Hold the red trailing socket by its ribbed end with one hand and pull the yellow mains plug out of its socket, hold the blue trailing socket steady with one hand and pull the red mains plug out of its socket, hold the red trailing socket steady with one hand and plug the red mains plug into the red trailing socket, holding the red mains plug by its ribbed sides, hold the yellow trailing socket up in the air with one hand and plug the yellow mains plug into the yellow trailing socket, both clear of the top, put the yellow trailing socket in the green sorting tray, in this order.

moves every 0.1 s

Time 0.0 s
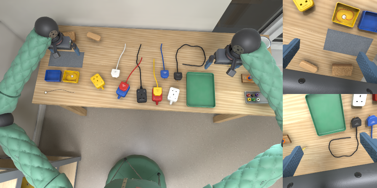C575 R591692334500600500400500504110e663691246 L407717364500600500400500505110e336715273

R500499499 L500499499
R500496499 L500496499
R500490499e497493505 L500490499e504493504
R499481498e497484505 L500481498e504485504
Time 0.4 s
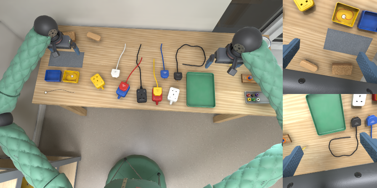C575 R591689334500600500400500504110e663690246 L407714364500600500400500505110e336713273

R499474498e496479506 L500474498e504480505
R500473498e496479506 L500473498e505479505
R500477499e496481506 L500476499e505481505
R500479500e496482506 L500479500e505482505
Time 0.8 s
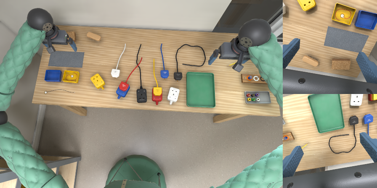C575 R590679333500600500400500504110e663680246 L407704363500600500400500505110e336704273

R500481499e497483505 L500481500e504483505
R500480499e498483505 L500480499e504483504
R500483498e499483504 L500483498e503483503
Re498490504
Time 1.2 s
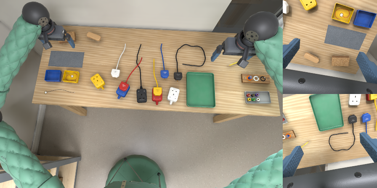C575 R591672333500600500400500504110e663672246 L407697363500600500400500505110e336695273

hold
R500499500 L500499500
hold
L500498498
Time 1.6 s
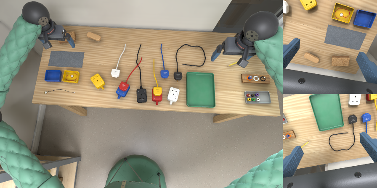C575 R591672334500600500400500504110e663671246 L407697364500600500400500505110e336695273

hold
R498499497500498500500 L502499497500502500500e504498504
R496502497499496500500e497497504 L506500497500504500500e504495503
R494507496497492500500e496492503 L512503496501509500500e504492503
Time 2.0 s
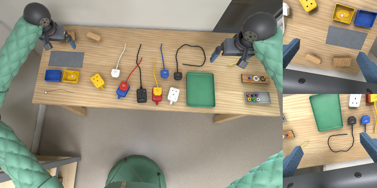C575 R589673333500600499400500500110e663671246 L409698363500600500400500509110e335693273

R492510495496487500500e495490502 L517505495501513500500e503489504
R489512494496484500500e494487502 L522506494501516500500e504485503
R488514493495483499500e493483502 L524507493501518500500e505482503
R488514492495483498500e492481503 L525508492501518499500e507480503
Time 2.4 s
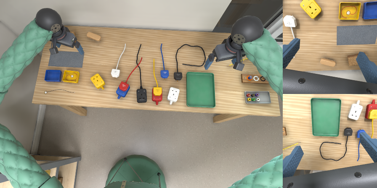C575 R585680331503600491403500476110e662664244 L418702361500600501406499534110e335686272

R488514493495483499500e491481503 L524508492501518499500e507486505
R488514493495482499500e489480504 L524508492501518499500e509497509
R489514494495482498500e487479505 L524508492500518499500e510504513
R489514494496482497500e486477506 L525509492500519499500
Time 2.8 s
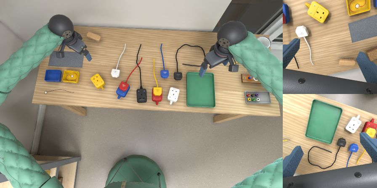C575 R580687329508599485413500451110e659655243 L429706358501600502419500558110e337683273

R489514494496483497500e486482508 L525508493501518499500
R488514493496482497500e486489512 L526508492501518499500
R489514494496482497500e485488512 L525508492501518499500
R489515494496482496500e485490513 L525508492501519500500
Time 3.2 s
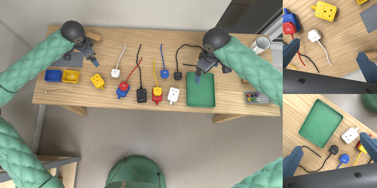C575 R575694326518597483430500429110e655648245 L440710355503600503438500579110e341685277

R489514494497483496500e486495515 L525508492500519500500
R489514495497483496500e484490513 L525508492500518499500
R489514495497482495500e483487512 L525508492501518499500
R489514494497482495500e485493514 L525508492501518499500
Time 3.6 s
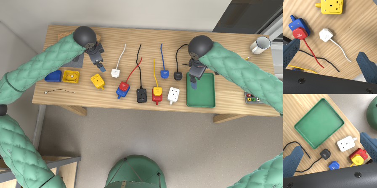C575 R570701324529594484451500413110e650643248 L451714352504600502463499593110e345687281

R489514495498482495500e487500516 L525508492500518499500
R490515496498483495500e488503516 L524509492500518499500
R489515496498483495500e488503516 L526509492500519499500
R489514496499482495500e488503516 L525507492500518499500
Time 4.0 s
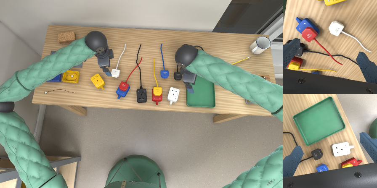C575 R566708323540591490476500403110e645642252 L462719349506600501490500599110e351689286

R489514495499482495500e489503515 L525508492500518499500
R489514496499483495500e488503515 L525508491500518499500
R488514497500483495500e489503514 L524508492500518499500
R488514496501482495500e488503514 L524508492500518499500
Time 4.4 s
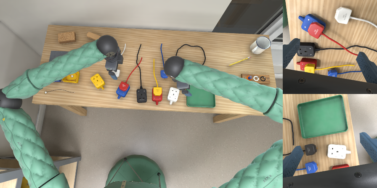C575 R561714322548588502503500400110e642642257 L473723346507600499518500598110e357691291

R489514496501482495500 L525508492500518499500
R488514497501482495500 L526508491500519499500
R488514497501483495500 L525508492500518499500
R487514497501483494500 L525508492500518499500
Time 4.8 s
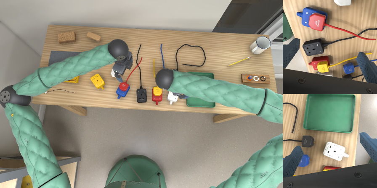C575 R556721321553584516530500404110e639643260 L484727342507600496544500590110e365694296

R487514497502482495500e488503512 L524508492500519499500
R487514497503482496500e490503510 L524509492499518499500
R487514497503482495500 L524509491499518499500
R487514498503482495500 L525508491500518499500
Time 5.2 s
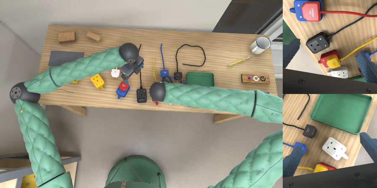C575 R550728320552578534554500416110e635643264 L495732339507599493567500574110e373698300

R487514498503482496500 L525508492500519499500e523505511
R486514497503482496500e496511510 L524508492499519499500e524506511
R485514497504482496500e498517511 L524508492499518499500
R486515497504483497500 L523509492500518500500
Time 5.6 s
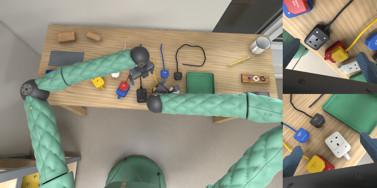C575 R544735320545573551575500434110e633646267 L506736336506599490585500552110e382700304

R486513498504483497500 L524507492500518500500
R485514497505482497500 L524509491499518499500
R484514497505482497464 L524509492499518499460
R483514496505482497500 L524508492500519500460
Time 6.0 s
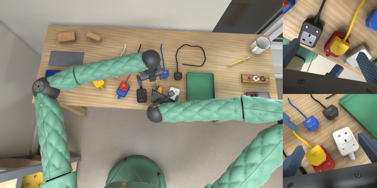C575 R538742319533567566590500455093e633649270 L516740333503599488596500527104e393702308

R484513497505482498500 L523508492500518500460
R484514496505482499500 L522508492499517500473
R483515496505482499500e501512505 L520507493499516500500e524505506
R483513496506482499500 L515505494500512499500
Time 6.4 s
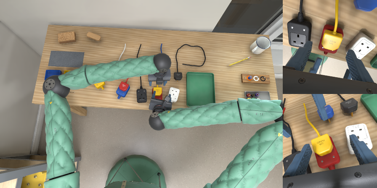C575 R531749318515561578598500482074e633653272 L526744330500599486600501501066e403704311

R485511496505484499500 L508502496500507499500
R489508496503489500500e507517502 L503500498
R492505498502493500500e508519502 L500499499500501500500
R496502499501496500500e507514500 L499498499
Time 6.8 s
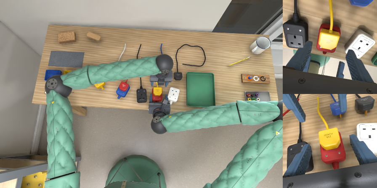C575 R527752317503558582600500496074e635659272 L528745330499599486600500497066e406704311

hold
hold
hold
L499499499
hold
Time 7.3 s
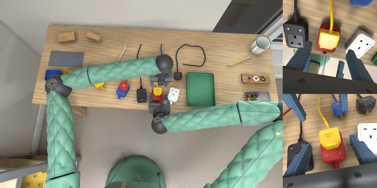C575 R527752317502558582600500497074e636660272 L528745330499599486600500497066e406705311

R499498499
R498497498 L499497498
hold
hold
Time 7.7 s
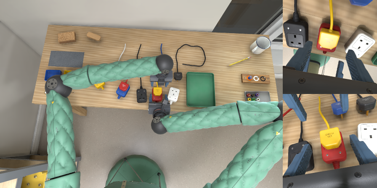C575 R527752317502558582600500497074e635659272 L528744330499599486600500497066e405704311

L499499499
hold
R499501500 L499501498
R498505501 L499504495
R498512503 L498510492
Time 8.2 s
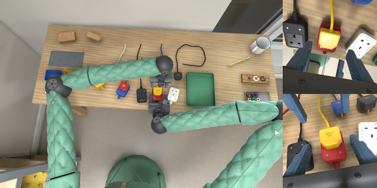C575 R527753317502558582600500497074e635660273 L528745329499599486600500497066e405705311

R498520505501499500500e502530509 L498519489
R499525505e508542508 L498525490
R500525504e504535507 L499526493
R499521503500500500500e499523507 L499522496
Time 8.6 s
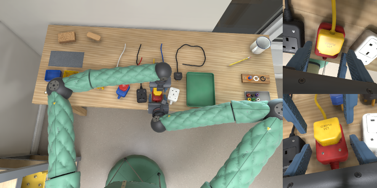C575 R527763320502557582600500498074e636673276 L527756325499599486600500497066e404711311

R498516503 L498517498
R499512502 L498513499
R499508500 L499508499
R499503500 L500503499
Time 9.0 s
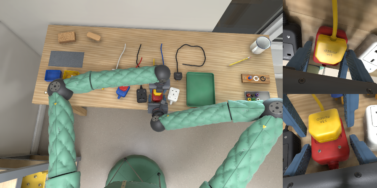C575 R527770321502557582600500498074e636678278 L527763325499599486600500497066e404715310

hold
hold
R499499499500500500460 L499498499500500500460
R499499499500500500460 L499499499500500500460
R499498499500500500460 L499499499500500500460
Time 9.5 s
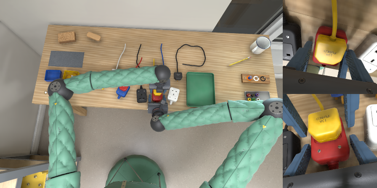C575 R527770321502557582600500498073e636678278 L527763325499599486600500497056e404715310

R499498499500500500460 L499498499500500500460
R499498499500500500490 L500498499500500499490
R499498499500500499490 L500498499500500499490
R498498499500500500490 L500498499500499499490
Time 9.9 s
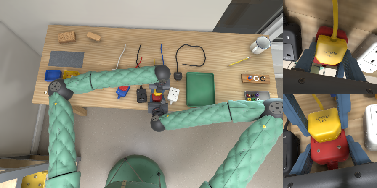C575 R527770321502558582600500498060e636678278 L527763325499599486600500497049e404715310

hold
hold
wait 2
R498502499499500500500
R498506499498500500500 L500496499
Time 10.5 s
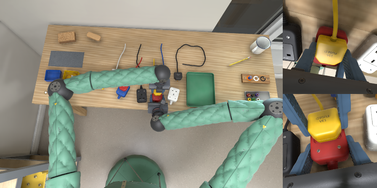C575 R527770321502558582600500498060e636678278 L527763325499599486600501497049e404715310

R498509498497500500500 L500494499
R499511498495500500500 L500491499
R499512498 L500489499500500500500
R499513498495500501500 L500486499
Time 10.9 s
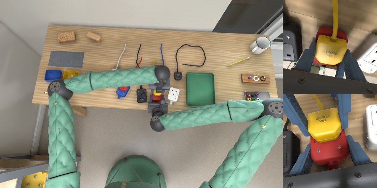C575 R527770321502557582600499498060e635678278 L527763325499599486600501497049e404715310

L500484499
L500482499
R499509499496500501500 L500479499e502492501
R499506499497500501500 L500478499e504489502
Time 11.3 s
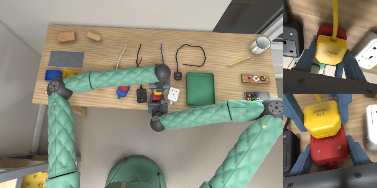C575 R527770321502557582600499498060e635678278 L527758325499599487600500497049e404713311

R499502499499500501500e500502500 L500481499
R499499499500500501500 L500488500
R499498499 L499491501
R499498499
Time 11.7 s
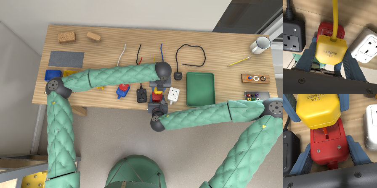C575 R527770321502557582600500498060e635678278 L527754325499599486600500497049e404709311

L499497498
hold
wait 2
R499498499500500500515
hold
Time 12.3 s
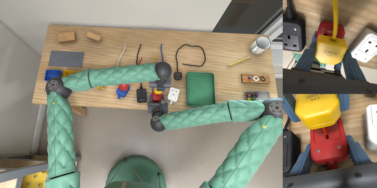C575 R527770321502558582600500498060e635678278 L527754325499599486600500497049e404709311

hold
hold
R499496499 L499496501
R499491498 L499491503
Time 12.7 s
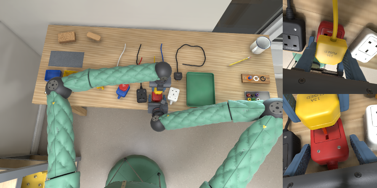C575 R527769321502558582600500498075e636677278 L527754325499599486600500497049e404709311

R498480495 L495484508
R498468492 L489478514
R488464493500503500500 L478479520499499500500
R472467497501507500500 L465486525497499500500
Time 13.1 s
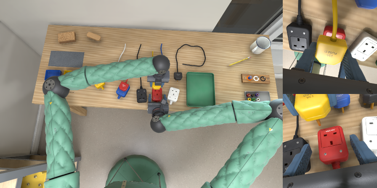C575 R526760319502558582600500497075e635670276 L524747330499599486600500497049e401705310

R458477502500510499500e445487534 L456494528496500499500
R451487505500511499500e436494538 L454499528497500499500
R451494506500512500500e436503535 L456500525497500500500
R451498506500512500500 L456500524497500501500
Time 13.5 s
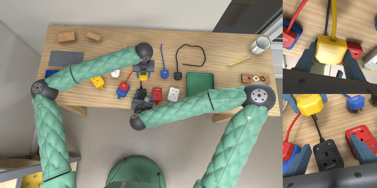C575 R505752321516558580598500480075e609667291 L503745344500598480600499498049e388706307

R451499506500512500500 L457500524497500501500e479501492
R450499506501512500500 L455500525497500501500
R452499505501511500500e435501517 L455500525497500500500e483500491
R455499505500510500500e430479508 L456501525497500500500e483489493
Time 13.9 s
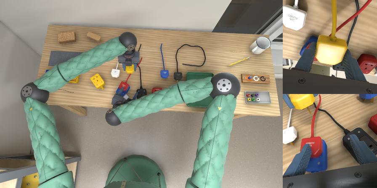C575 R484752324530557576593500463075e580669302 L484746355500597475600499498049e377706302

R465498504500508500500e442474501 L457500524498500500500e486487494
R478498501500505501500e467492501 L458499524498499500500e489496495
R490499501500503501500e485503502 L458502525497500501500e492503496
R498499501 L459504525497500501500e494504497
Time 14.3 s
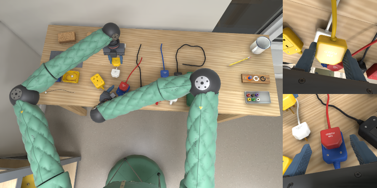C575 R472752325537557573589500455075e562661302 L464747366500595470600499498049e370702299

L463510522498500500500
L468517518498500500500
L477523512
R500498498 L489527505
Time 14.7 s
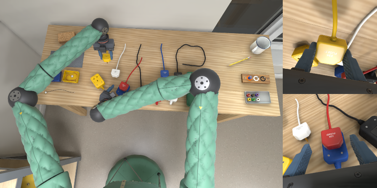C575 R472752326537557573589500455075e562662302 L450755375501594467600499499049e367705297

L498526500e506513503
L501521499
L502514499
L501508499
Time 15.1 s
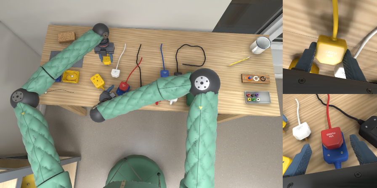C575 R472752326537557573589500455075e562662302 L449765375500594467600499498049e367709297

L501504499500500500517
hold
hold
hold
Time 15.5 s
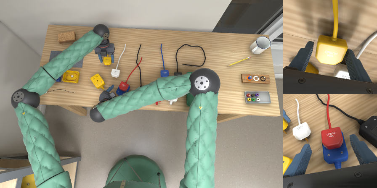C575 R472752326537557573589500455075e562662302 L449767375500594467600499498066e367710297

hold
hold
hold
hold
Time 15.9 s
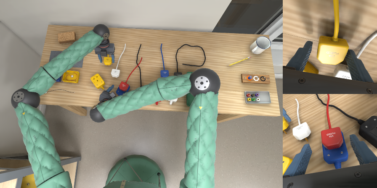C575 R472752326537557573589500455075e562662302 L449767375500594467600499498066e367710297

hold
R501499499
R502499499 L502497499
R502498499
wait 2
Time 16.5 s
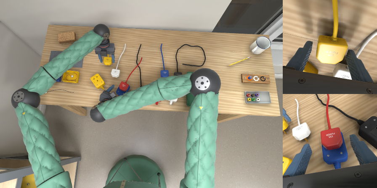C575 R473752326537557573589500455075e563662302 L450766375500594467600499498066e367710297

hold
L501493501
L501486503
L501475507
L502467507
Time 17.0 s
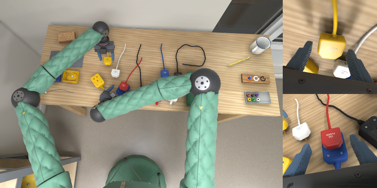C575 R473752326537557573589500455075e562662302 L450761377500594467600499498066e368708298

L510463496502504500500e510485506
L519465483504508500500e505484503
L524475469505511500500
L526487462505512500500
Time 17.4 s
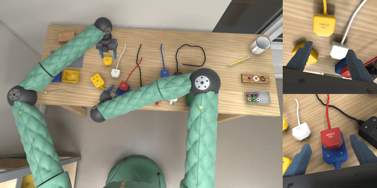C575 R473752326537557573589500455075e562661302 L456748371497596472599499488066e368701298

L528492459505512499500
R501499499 L528495458504512499500e500502500
L528496457504512499500e500500500
L529496457505512499500e501502501
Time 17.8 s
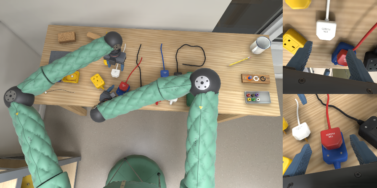C575 R473752326537557573589500455075e562661302 L468745353494598480595500470066e365700296

L527496459505512498500e504502502
L524497465503510498500
L517498475502507499500
L512497484501505499500
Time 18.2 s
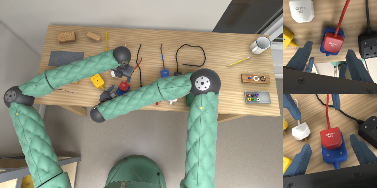C575 R473752326537557573589500455075e562662302 L477745339493599487590500456066e366700297

L506498491
hold
hold
hold
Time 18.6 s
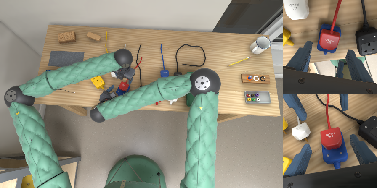C575 R473752326537557573589500455075e562662302 L479744337494599487589500454066e366700297

R502503501 L500502496
R504508503 L499507493501500500500
R506516506 L497516490501499500500
R506523509500499500500 L496522488
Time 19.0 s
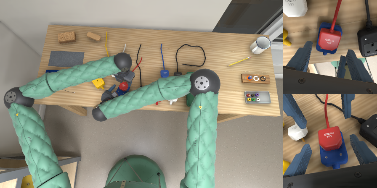C575 R474756327537557573589500455075e563664303 L478748335494599488589500455066e364702296

R506526511 L496525490
R506523510 L499524495e497514498
R506518507 L500520498e501511500
R505513505 L501514498e503509501
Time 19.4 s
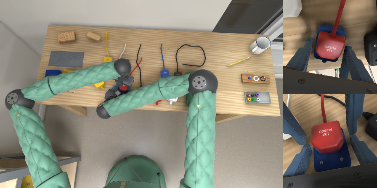C575 R477768332537557573589500455075e564670304 L477760332494599488589500455066e363707295

R503508503 L501510498
R502504501 L501505499
R501502500
hold
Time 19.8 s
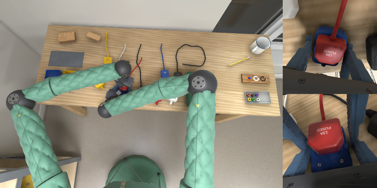C575 R477770333537557573590500455075e564672305 L477763332494599488589500455066e362709294

hold
R501499499500500500460 L501498499500500500460
R501499499500500500460 L501498499500500500460
R501498499500500500460 L501499499500500500460
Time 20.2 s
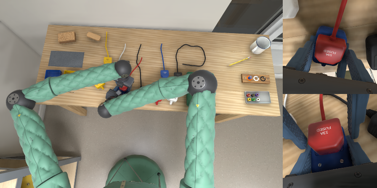C575 R477770333537557573590500456059e564672305 L477763332494599488589500455066e362709294

R501498499500500500490
R500498499500500500490
R500498499501500500490 L501498499500500500460
R500498499 L502498499500500500490
L502498499500500500490
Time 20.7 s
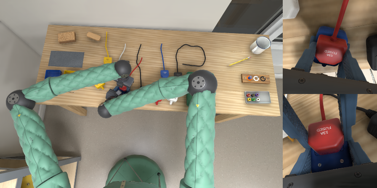C575 R477770333537557573590500455059e564672305 L477763332494599488589500455049e362709294

L502498499500500500490
R500498499500500500500
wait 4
R500501499 L501497498
R500505498499500501500 L501496498
R500508498 L502493498
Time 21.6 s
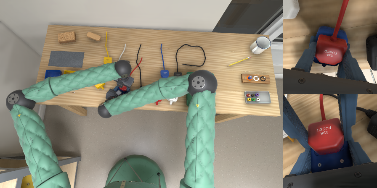C575 R477770333537557573589500455060e564672305 L477763332494599488589500455049e362709294

R500510498498500501500 L502491499
R500511498 L502488499
R500512499 L502486499
L502484499
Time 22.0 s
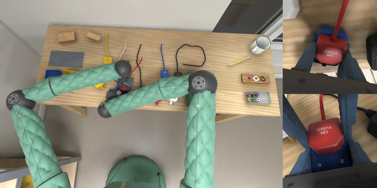C575 R477770333537557573589500455060e564673305 L477762332493599488589501455049e362709294

L502482499
R500509499 L502479499
R500505499499500501500 L502479499
R500502499500500501500 L502484499
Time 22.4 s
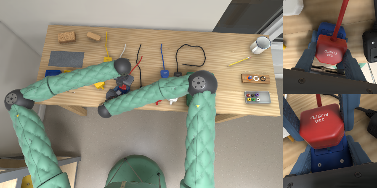C575 R477770333537558573589500455060e564673305 L477756332494599488589500455049e362706295

R500499499500500500500 L501489499
R500498499 L501492499
L501495499
hold
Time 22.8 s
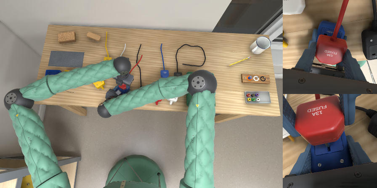C575 R477770334537557573589500455060e564673305 L477754332494599488589500455049e363705295

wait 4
L501499499
hold
hold
hold
R501498499501500500515
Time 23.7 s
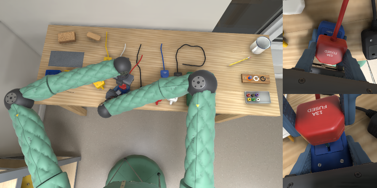C575 R477770333537557573589500455060e564673305 L477754332494599488589500455049e363705295

hold
hold
hold
hold
hold
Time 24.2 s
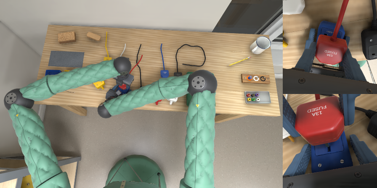C575 R477770333537557573589500455075e564672305 L477754332494599488589500455049e363705295

R500496497 L502496500
R499491495 L503491502
R497482491 L508484504500499500500
R495471486e498484496 L515478507500497500500e516491509
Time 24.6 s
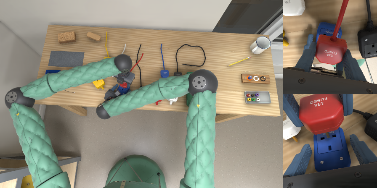C575 R476765331537557573589500455075e564670304 L479749334494599488590500456049e364704296

R502465482500498501500 L527478505500494500500e525491514
R518466481500494500500 L541484499500491500500
R535473483500491500500 L550491496500488500500
R545486487500490500500 L552497494501487500500e541500517
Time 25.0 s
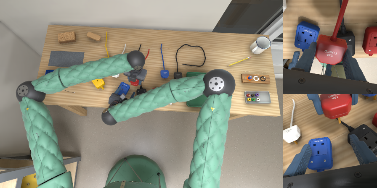C575 R486752324529557577594500465075e574659300 L497744334496599486595500470049e378700303

R549494490500489500500 L551498493501487500500e541499516
R549498492500488500500 L550498492500487500500e542502515
R549498492500488500500 L548498492500487500500e540505513
R550498491500488500500 L545498492500488500500e538503511
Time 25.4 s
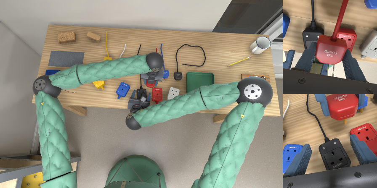C575 R507751320514557581598500482075e601653290 L518744331498599486599500489049e395699309

R548500491500489500500 L535500493500491500500e532503508
R545499492500490500500 L524499496500494499500
R536498493500492499500e556510469 L513498497500496499500
R522497496500494499500e543520479
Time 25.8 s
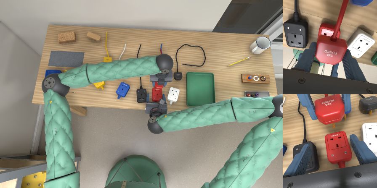C575 R525751317503557582600500496075e628654276 L528744330500599486600500498049e405699311

R511500498e531522488
L498499500
R500498499500500500500
R499498499
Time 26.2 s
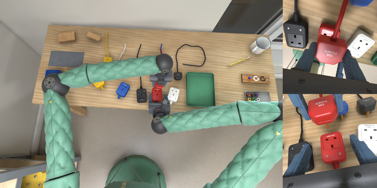C575 R527752317502557582600500498075e635659272 L528744330500599486600500498049e405699311

hold
L500498498
hold
R497499499
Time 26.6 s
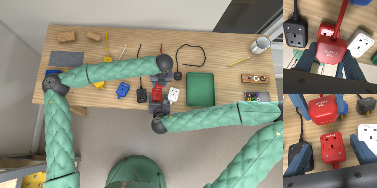C575 R527752317502557582600500498075e635659272 L528744330500599486600500498049e405699311

hold
hold
hold
R499503502 L499502496
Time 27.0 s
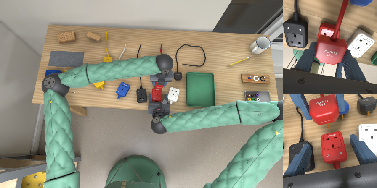C575 R527752317502557582600500498075e635659272 L528744330500599486600500498049e405699311

R498509505 L499506492501501500500
R498517509e500523509 L498512489
R499523512e507539509 L498515487
R500526512e504539509 L499516491
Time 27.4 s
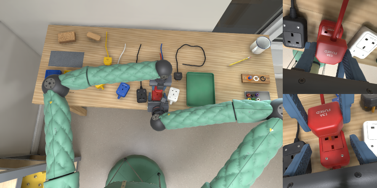C575 R526761322502558582600500498075e635668275 L527750325500599487600500497049e404702311

R500524511 L499513495
R499518509 L498508498
R499514507 L498505499
R499508504
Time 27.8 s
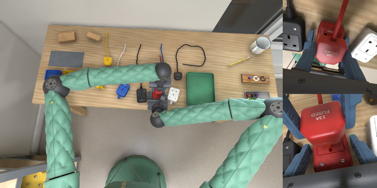C575 R526769326502557582600500498075e635676278 L527754325500599486600500497049e403704311

R499505502 L500500499
hold
hold
R499498499500501500460
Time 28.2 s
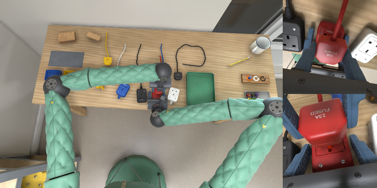C575 R526770326502557582600500498075e635677279 L527755325500599487600500497049e403705311

R499498499500501500460
R499499499500500500460
R499499499500500500460 L499498499
R499499499500500500490
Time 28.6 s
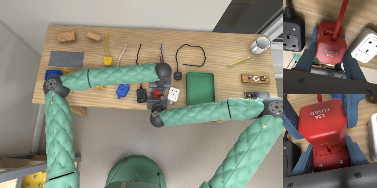C575 R526770326502557582600500497054e634677279 L527754325500599487600500497049e403705311

R499499499500500500490
R499499499500500500490
R499499499500500500490
hold
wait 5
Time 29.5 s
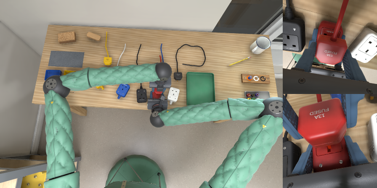C575 R526770326502558582600500497054e635677279 L527754325500599487600500497049e403705311

L497498499
hold
hold
hold
L499500499
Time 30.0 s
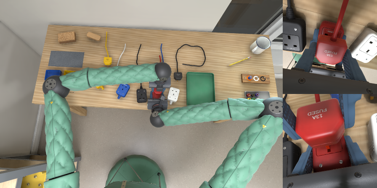C575 R526770326502558582600500497054e635677279 L527754325500599487600500497049e403705311

L498502500
L498502500
L498502500
L499503499
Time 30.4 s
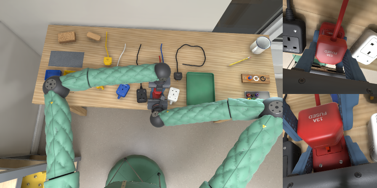C575 R526770326502558582600500497054e635677279 L526756325500599487600500497049e403705311

L499504499
L499505499
L499506499
hold
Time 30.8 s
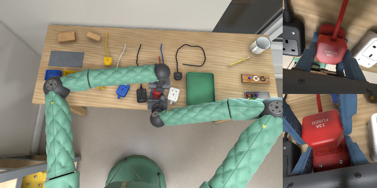C575 R526770326502557582600500497054e635677279 L526758325500599486600500497049e402707311

hold
L499501499
hold
hold
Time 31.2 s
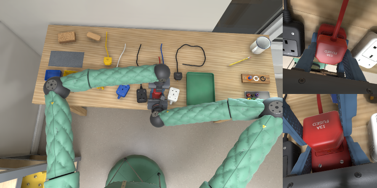C575 R526770326502558582600500497058e635677279 L526759325500599486600500497049e402707311

L499503499
L499505499
L499506499
L499508499
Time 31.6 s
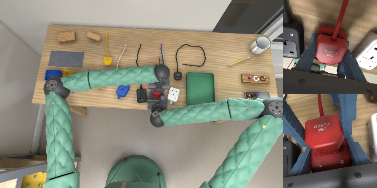C575 R526770326502558582600500497059e635677279 L526760325500599487600500497049e402708311

L499509499
L499510499
L499511499
L499512499
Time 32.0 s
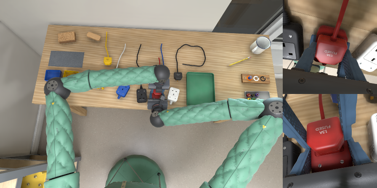C575 R526770326502558582600500497060e635677279 L526762325500599486600500497049e403709311

L499514499
L499516499
hold
L499512499500500500500
L499507499
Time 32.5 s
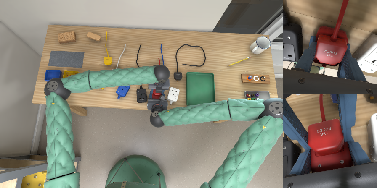C575 R526770326502558582600500497060e635677279 L526763325500599486600500497049e403710311

L499502499e501501500
L499496499e503496501
L499492499e503496501
L499494499e501502500
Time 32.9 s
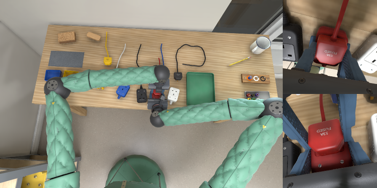C575 R526769327502557582600501497060e635677278 L526762325500599486600500497049e402709311

R499499499 L499496499
L499498498
hold
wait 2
L499498499
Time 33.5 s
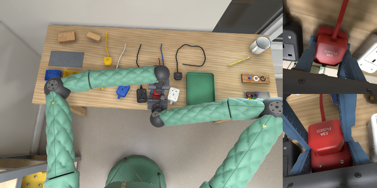C575 R526770326502558582600500497060e635677279 L526763325500599486600500497049e402709311

hold
hold
L499498499
R499499499500500500515 L499498499500500500517
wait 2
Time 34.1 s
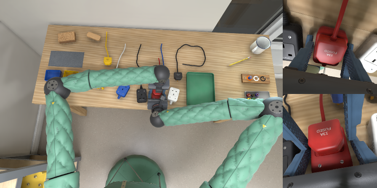C575 R526770326502558582600501497075e635677279 L526762325500599486600500497066e402709311

hold
R499497499 L499497499
R499492496 L500491500
R499485492 L499481502
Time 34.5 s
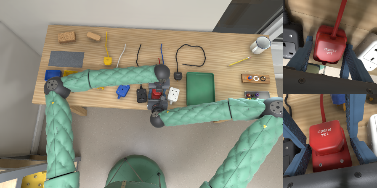C575 R526768326502558582600501497075e635676278 L526761325500599486600500497066e403708311

R499475487 L498469504
R493467484500499499500 L491464510499500500500
R479465488500496499500 L477471519498500500500
R463471494500492500500e479480509 L463482527497500500500e477494494
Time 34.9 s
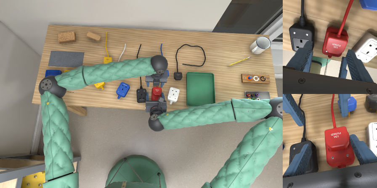C575 R521755320499558582600500502075e634668277 L520747332500599484600500497066e399703310

R453482503500490500500 L456493529497499500500e475500493
R449491509500489500500 L455499529497499500500e474505492
R447496512500489500500 L456502530497500500500e476504492
R449499512500489500500 L458503528497500500500
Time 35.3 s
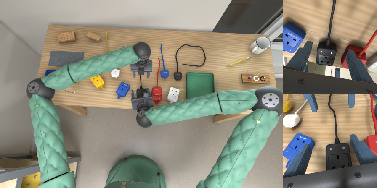C575 R501752324488558581599500515075e620663285 L503748344500598480600500498066e387702306

R450498511501489500500 L457502528497500501500
R448498511501488501500 L456503528497500501500
R448499512500488501500 L456503528497500500500e486505494
R448499512500489500500 L456503529497500500504e487503494
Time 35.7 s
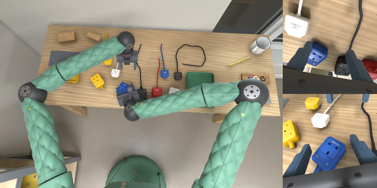C575 R476751330472558577594500534075e605663293 L482749358500597474600500498066e377704302

R450499511500489500500 L458502528497500500500e493503497
R449499511500488500500 L457502528497499501500e495503498
R451498512500489501500 L458502528497499501500e496503498
R453498511500489501500e468506510 L460502528497500500500e500505500
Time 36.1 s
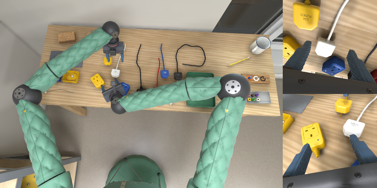C575 R453752336460558571587500549075e590664298 L462752371500595469600500499070e372703300

R456497510500490501500 L462501526497500500500e503505501
R463497508501491500500 L468500521e505503503
R475500505501494500500 L477502514499500501500e505503502
R488499503500497501500 L489500508
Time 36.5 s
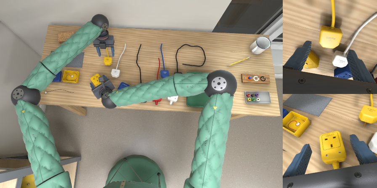C575 R439752339453557567581499558075e578664301 L450753380500594466600499499070e371704299

R496497501500498501500 L497497503
hold
hold
L500499499
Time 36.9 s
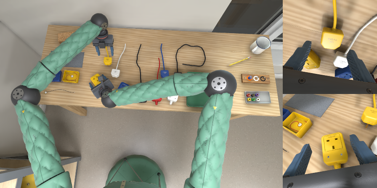C575 R438752340452557566581500559075e578664301 L449752380500594466600500499070e370703299

hold
hold
R503499499 L502498499
R504499499 L503498499
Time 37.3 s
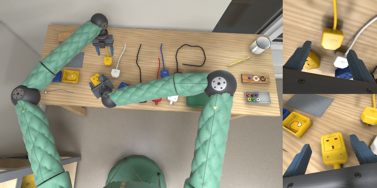C575 R439752340452557566581500559075e578664301 L449753380500594466600500499070e371703299

R503498499
hold
hold
hold
R499503500 L503503497500500502500e510502505
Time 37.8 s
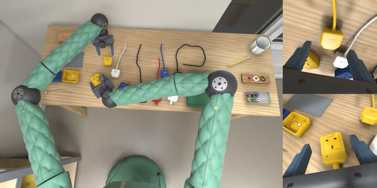C575 R439752340452557566581500559075e579664301 L449753380500594466600500499070e371704299

R497509502e496508504 L504509495500500504500e511497505
R495517505e491521507 L504517492500499505500e509495505
R493524508 L502523490501499505500e506502503
R492525508500499500500 L501521490501500504500
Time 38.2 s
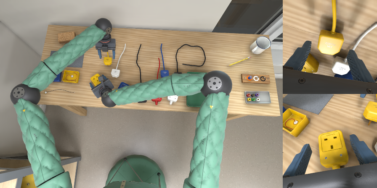C575 R437758342452557566581500559075e576670303 L451759378495594466600506500070e371701300

R493522508 L499518491
R495516507 L499510494
R496514505 L501506496
R498509502 L502501498
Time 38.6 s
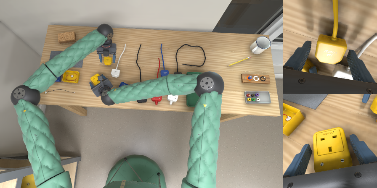C575 R434768346451557566580500560075e572678305 L450766375492594467600508499070e370704299

R499504501
R500501500
hold
R501499499500500500460 L501498499500500500460
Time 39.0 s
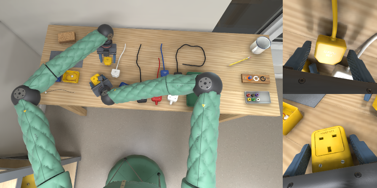C575 R433770347451557566580500560075e572679305 L450767375492594467600508499070e370704299

R501498499500500500460 L501498499500500500460
R501498499500500500460 L501499499500500500460
R501498499500500500460 L501499498500500500460
R500499499500500500490 L501499498500500500490
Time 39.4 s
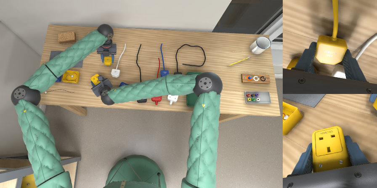C575 R433770347451558566580500560055e572679305 L450766375492594467600508499049e370704299

R500498499500500500490 L500499499500500500490
R501498499500500500490 L500499499500500500490
R501498499500500500490
hold
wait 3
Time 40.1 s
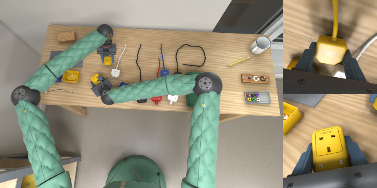C575 R433770347451558565580500560054e572679305 L450767375493594466600508499049e370705299

hold
hold
hold
R500498498
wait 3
R501492499 L501492499
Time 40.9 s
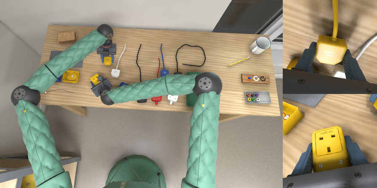C575 R433770346451558565580500560054e571679305 L450767375493594466600508499049e370705299

R501485499 L501484499
R502473499 L501470499e507490504
R505463499500501500500e500489497 L502458498e507484504
R519462501500503500500e515475492 L506451496501499500500e508473504
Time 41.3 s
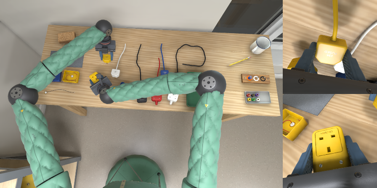C575 R434760346452558566581500559054e573672304 L450755375493594467600508499049e370699299

R535468503500504501500e525473489 L512450494501498500500e510467503
R547476505500505501500 L526455489502496499500e512474504
R552488505500507500500 L539466483504493499500e513486505
R553495506500507500500 L545477481505492499500e514495506
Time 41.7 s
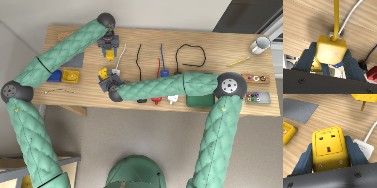C575 R452750348457557569585500553054e588662298 L461738371495595470600507506049e372686299

R553496506500507499500 L547482480505492498500e516496507
R554496506500507499500 L549485478506491498500e518496508
R553496505500507500500 L549485478506491498500e519496508
R554496505500507500500 L550485478506491498500e522495509
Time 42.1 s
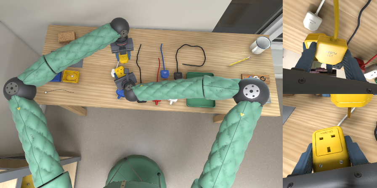C575 R472749351463558573589500545054e606661291 L479732363500597477598504518049e377683301

R553496505500507500500 L549488478505492499500e525496510
R550496505500507500500 L545495480505492499500e525498510
R543497504500506500500 L538502483505493499500e523501509
R531498503500504499500 L522508490
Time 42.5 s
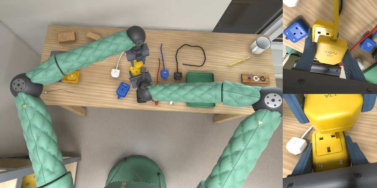C575 R496748354471558577594500535054e622661283 L501729354504599486595500531049e385679304

R519498501500503499500 L507511496
R508498500 L498508499
hold
L499499499
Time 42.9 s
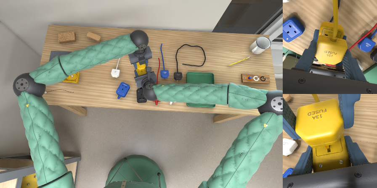C575 R502748354474558577595500532054e625661280 L502733353505599487595500532049e386681304

L500498499
R500498499
hold
L498498499
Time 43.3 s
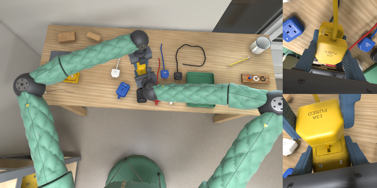C575 R502748354474558577595500532054e625661280 L503733353505599487595500532049e386681304

R498498500
L498498499
hold
hold
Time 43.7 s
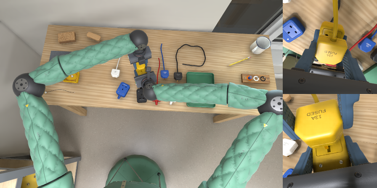C575 R501748354474558577595500532054e625661281 L502733353505599487595500532049e386682304

hold
L500501499500499499500
L500504499
L499505499500500499500
L499504499
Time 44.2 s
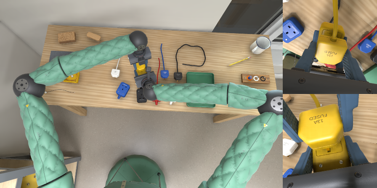C575 R501748354474558577595500532054e625661281 L502735353506599487595499532049e385683304

L500505499
L500506499
L500504499
hold
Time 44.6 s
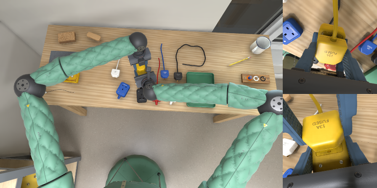C575 R502748355474558577595500532055e625661281 L502737353506599487595498532049e385685304

hold
hold
R499497498 L500503499
R499496498501500501500 L500506499
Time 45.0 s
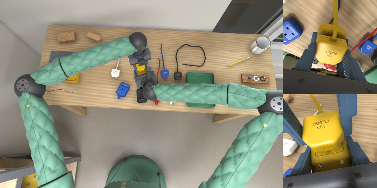C575 R502748354474558577595500532058e625661281 L502737353506599486595498532049e385685305

R499494499 L500507499
L500507499e504504502
R499492498 L499508498
R499491498502500500500 L500510498
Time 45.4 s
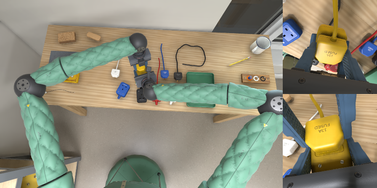C575 R501748355473558577595500532059e625661281 L502739353506599486595498532049e385685304

R499491498 L500511498
R499490499 L500513499
R499489499502500501500 L500514499
R499487498 L500515498
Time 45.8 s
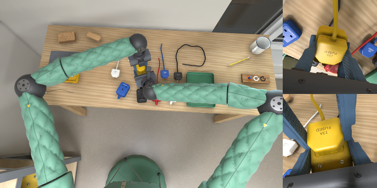C575 R501748355474558577595500532060e625661281 L502741353506599487595498532049e385686305

R499487497503500501500 L500514497
R499488498 L500512498
R499491498502500501500 L500508498
R499495498501500500500 L500503498
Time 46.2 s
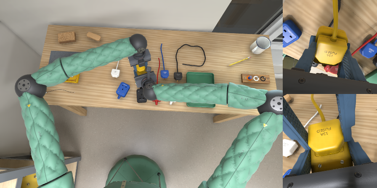C575 R501748355474558577595500532060e625661281 L502741353506599486595498532049e385686305

R500498497500500500500 L500498498
R500502497 L500495498
R500501498 L500497498
R500500498 L500499499
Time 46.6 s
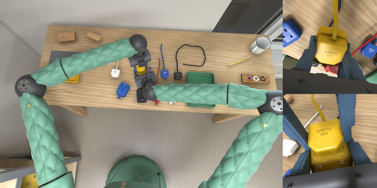C575 R501748354474557578595500532060e625661281 L502741353506599487595499532049e385686305

hold
hold
hold
L500498499500500500517
hold
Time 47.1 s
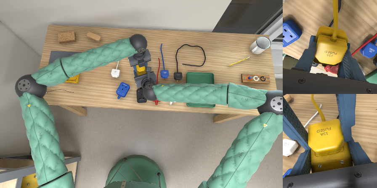C575 R501748354474558577595500532060e625661281 L502741353506599486595499532049e385686305

hold
hold
hold
hold
L499496499
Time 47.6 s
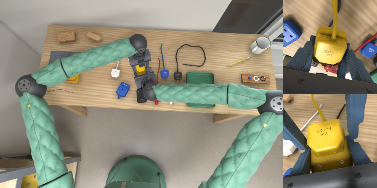C575 R501748354474558577595500532060e625661281 L502741353506599486595499532066e385686305

L499491499
R503497498 L499481501e505493501
R509498497500501500500 L499470503501500501500e508486501
R520498495500502500500 L497461508e509485501
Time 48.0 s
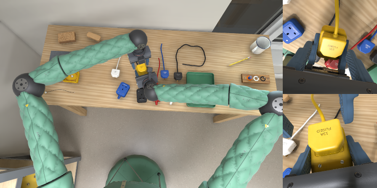C575 R504748354474558577595500531060e627661280 L502731354505599487595499532066e385682304

R533499493500504500500 L494456515500500501500e512485502
R543498492500505500500 L493459521e513486502
R550499491500506500500 L492464524
R553499489500507500500 L492472520
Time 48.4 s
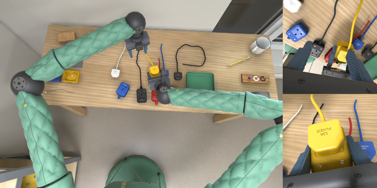C575 R524748350480558579597500524060e640663270 L499715364505599487595500532066e389674304

R553500489500507500500 L495481513
R554500489500507500500e539525467 L497489507
R552499489501507500500e537526466
R553499490501507499500e534518464 L498498500
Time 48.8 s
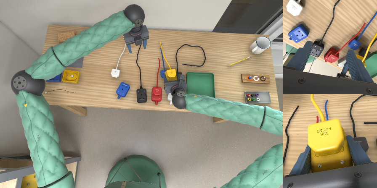C575 R548749346489557581599500513060e658670253 L498711367505599487595500532066e390672304

R552499490500506499500e532522462
R552499489500506500500e533528458
R553499489500507500500
R554499489500507500500 L499499499
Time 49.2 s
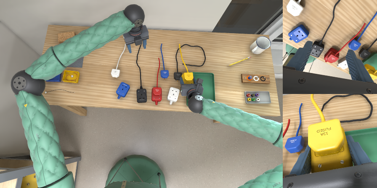C575 R568749342496558582600500505060e673680233 L498711367505599487595500532066e390672304

R552502489500507500500
R549508490500506500500e519526462
R542515491500505500500e513525471
R530522494501504500500e506517485
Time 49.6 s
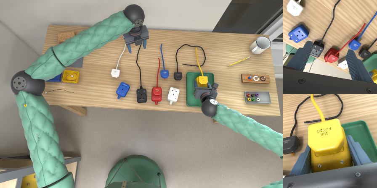C575 R590753338503558581600501496060e682689215 L498711367505599487595500532066e390672304

R515527496e501514498
R504527498500501499500
R500521499
R499515499
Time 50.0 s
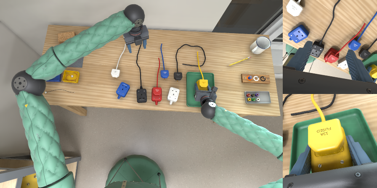C575 R594766337505558582600500494060e682694214 L498712367505599487595500532066e390673304

R499509498
R499504499500500500515
hold
L499499499
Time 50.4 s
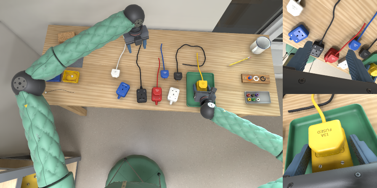C575 R594768337505558581600500494075e682695215 L498711367505599487595500532066e390673304

hold
hold
hold
R499493499
R499485498
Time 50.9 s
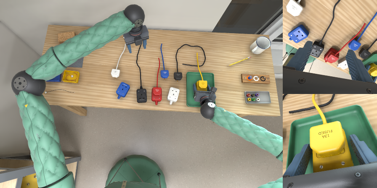C575 R594767337505558582600500494075e682695215 L498712367505599487595500532066e390673304

R499473498
R499463498
R499454497e502486493
R499450494e501485492
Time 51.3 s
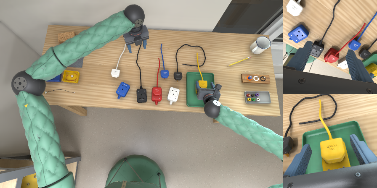C575 R594750336505558582600500494075e683691211 L498712367505599487595500532066e390673304

R498453487
R498461481
R498473483
R499483488
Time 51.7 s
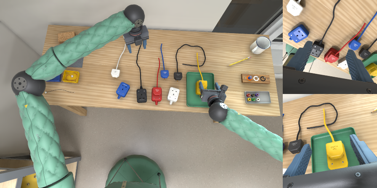C575 R593737330505558582600500494075e685689203 L498711367505599487595500532066e390673304

R499491494
hold
hold
hold
hold
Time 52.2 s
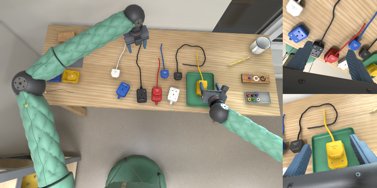C575 R593735329505558581600500494075e685689202 L498712367505599487595500532066e390673304

hold
hold
R498498499
hold
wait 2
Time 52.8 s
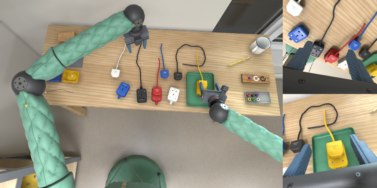C575 R593735329505558581600500494075e685689202 L498712367505599487595500532066e390673304

hold
hold
hold
hold
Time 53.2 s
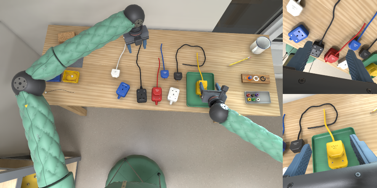C575 R593735329505558582600500494075e685689202 L498712367505599487595500532066e390673304

hold
hold
hold
hold
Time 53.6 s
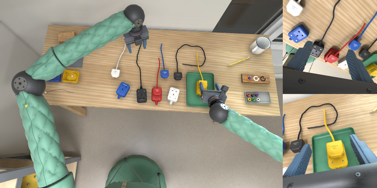C575 R593735329505558582600500494075e685689202 L498712367505599487595500532066e390673304

done
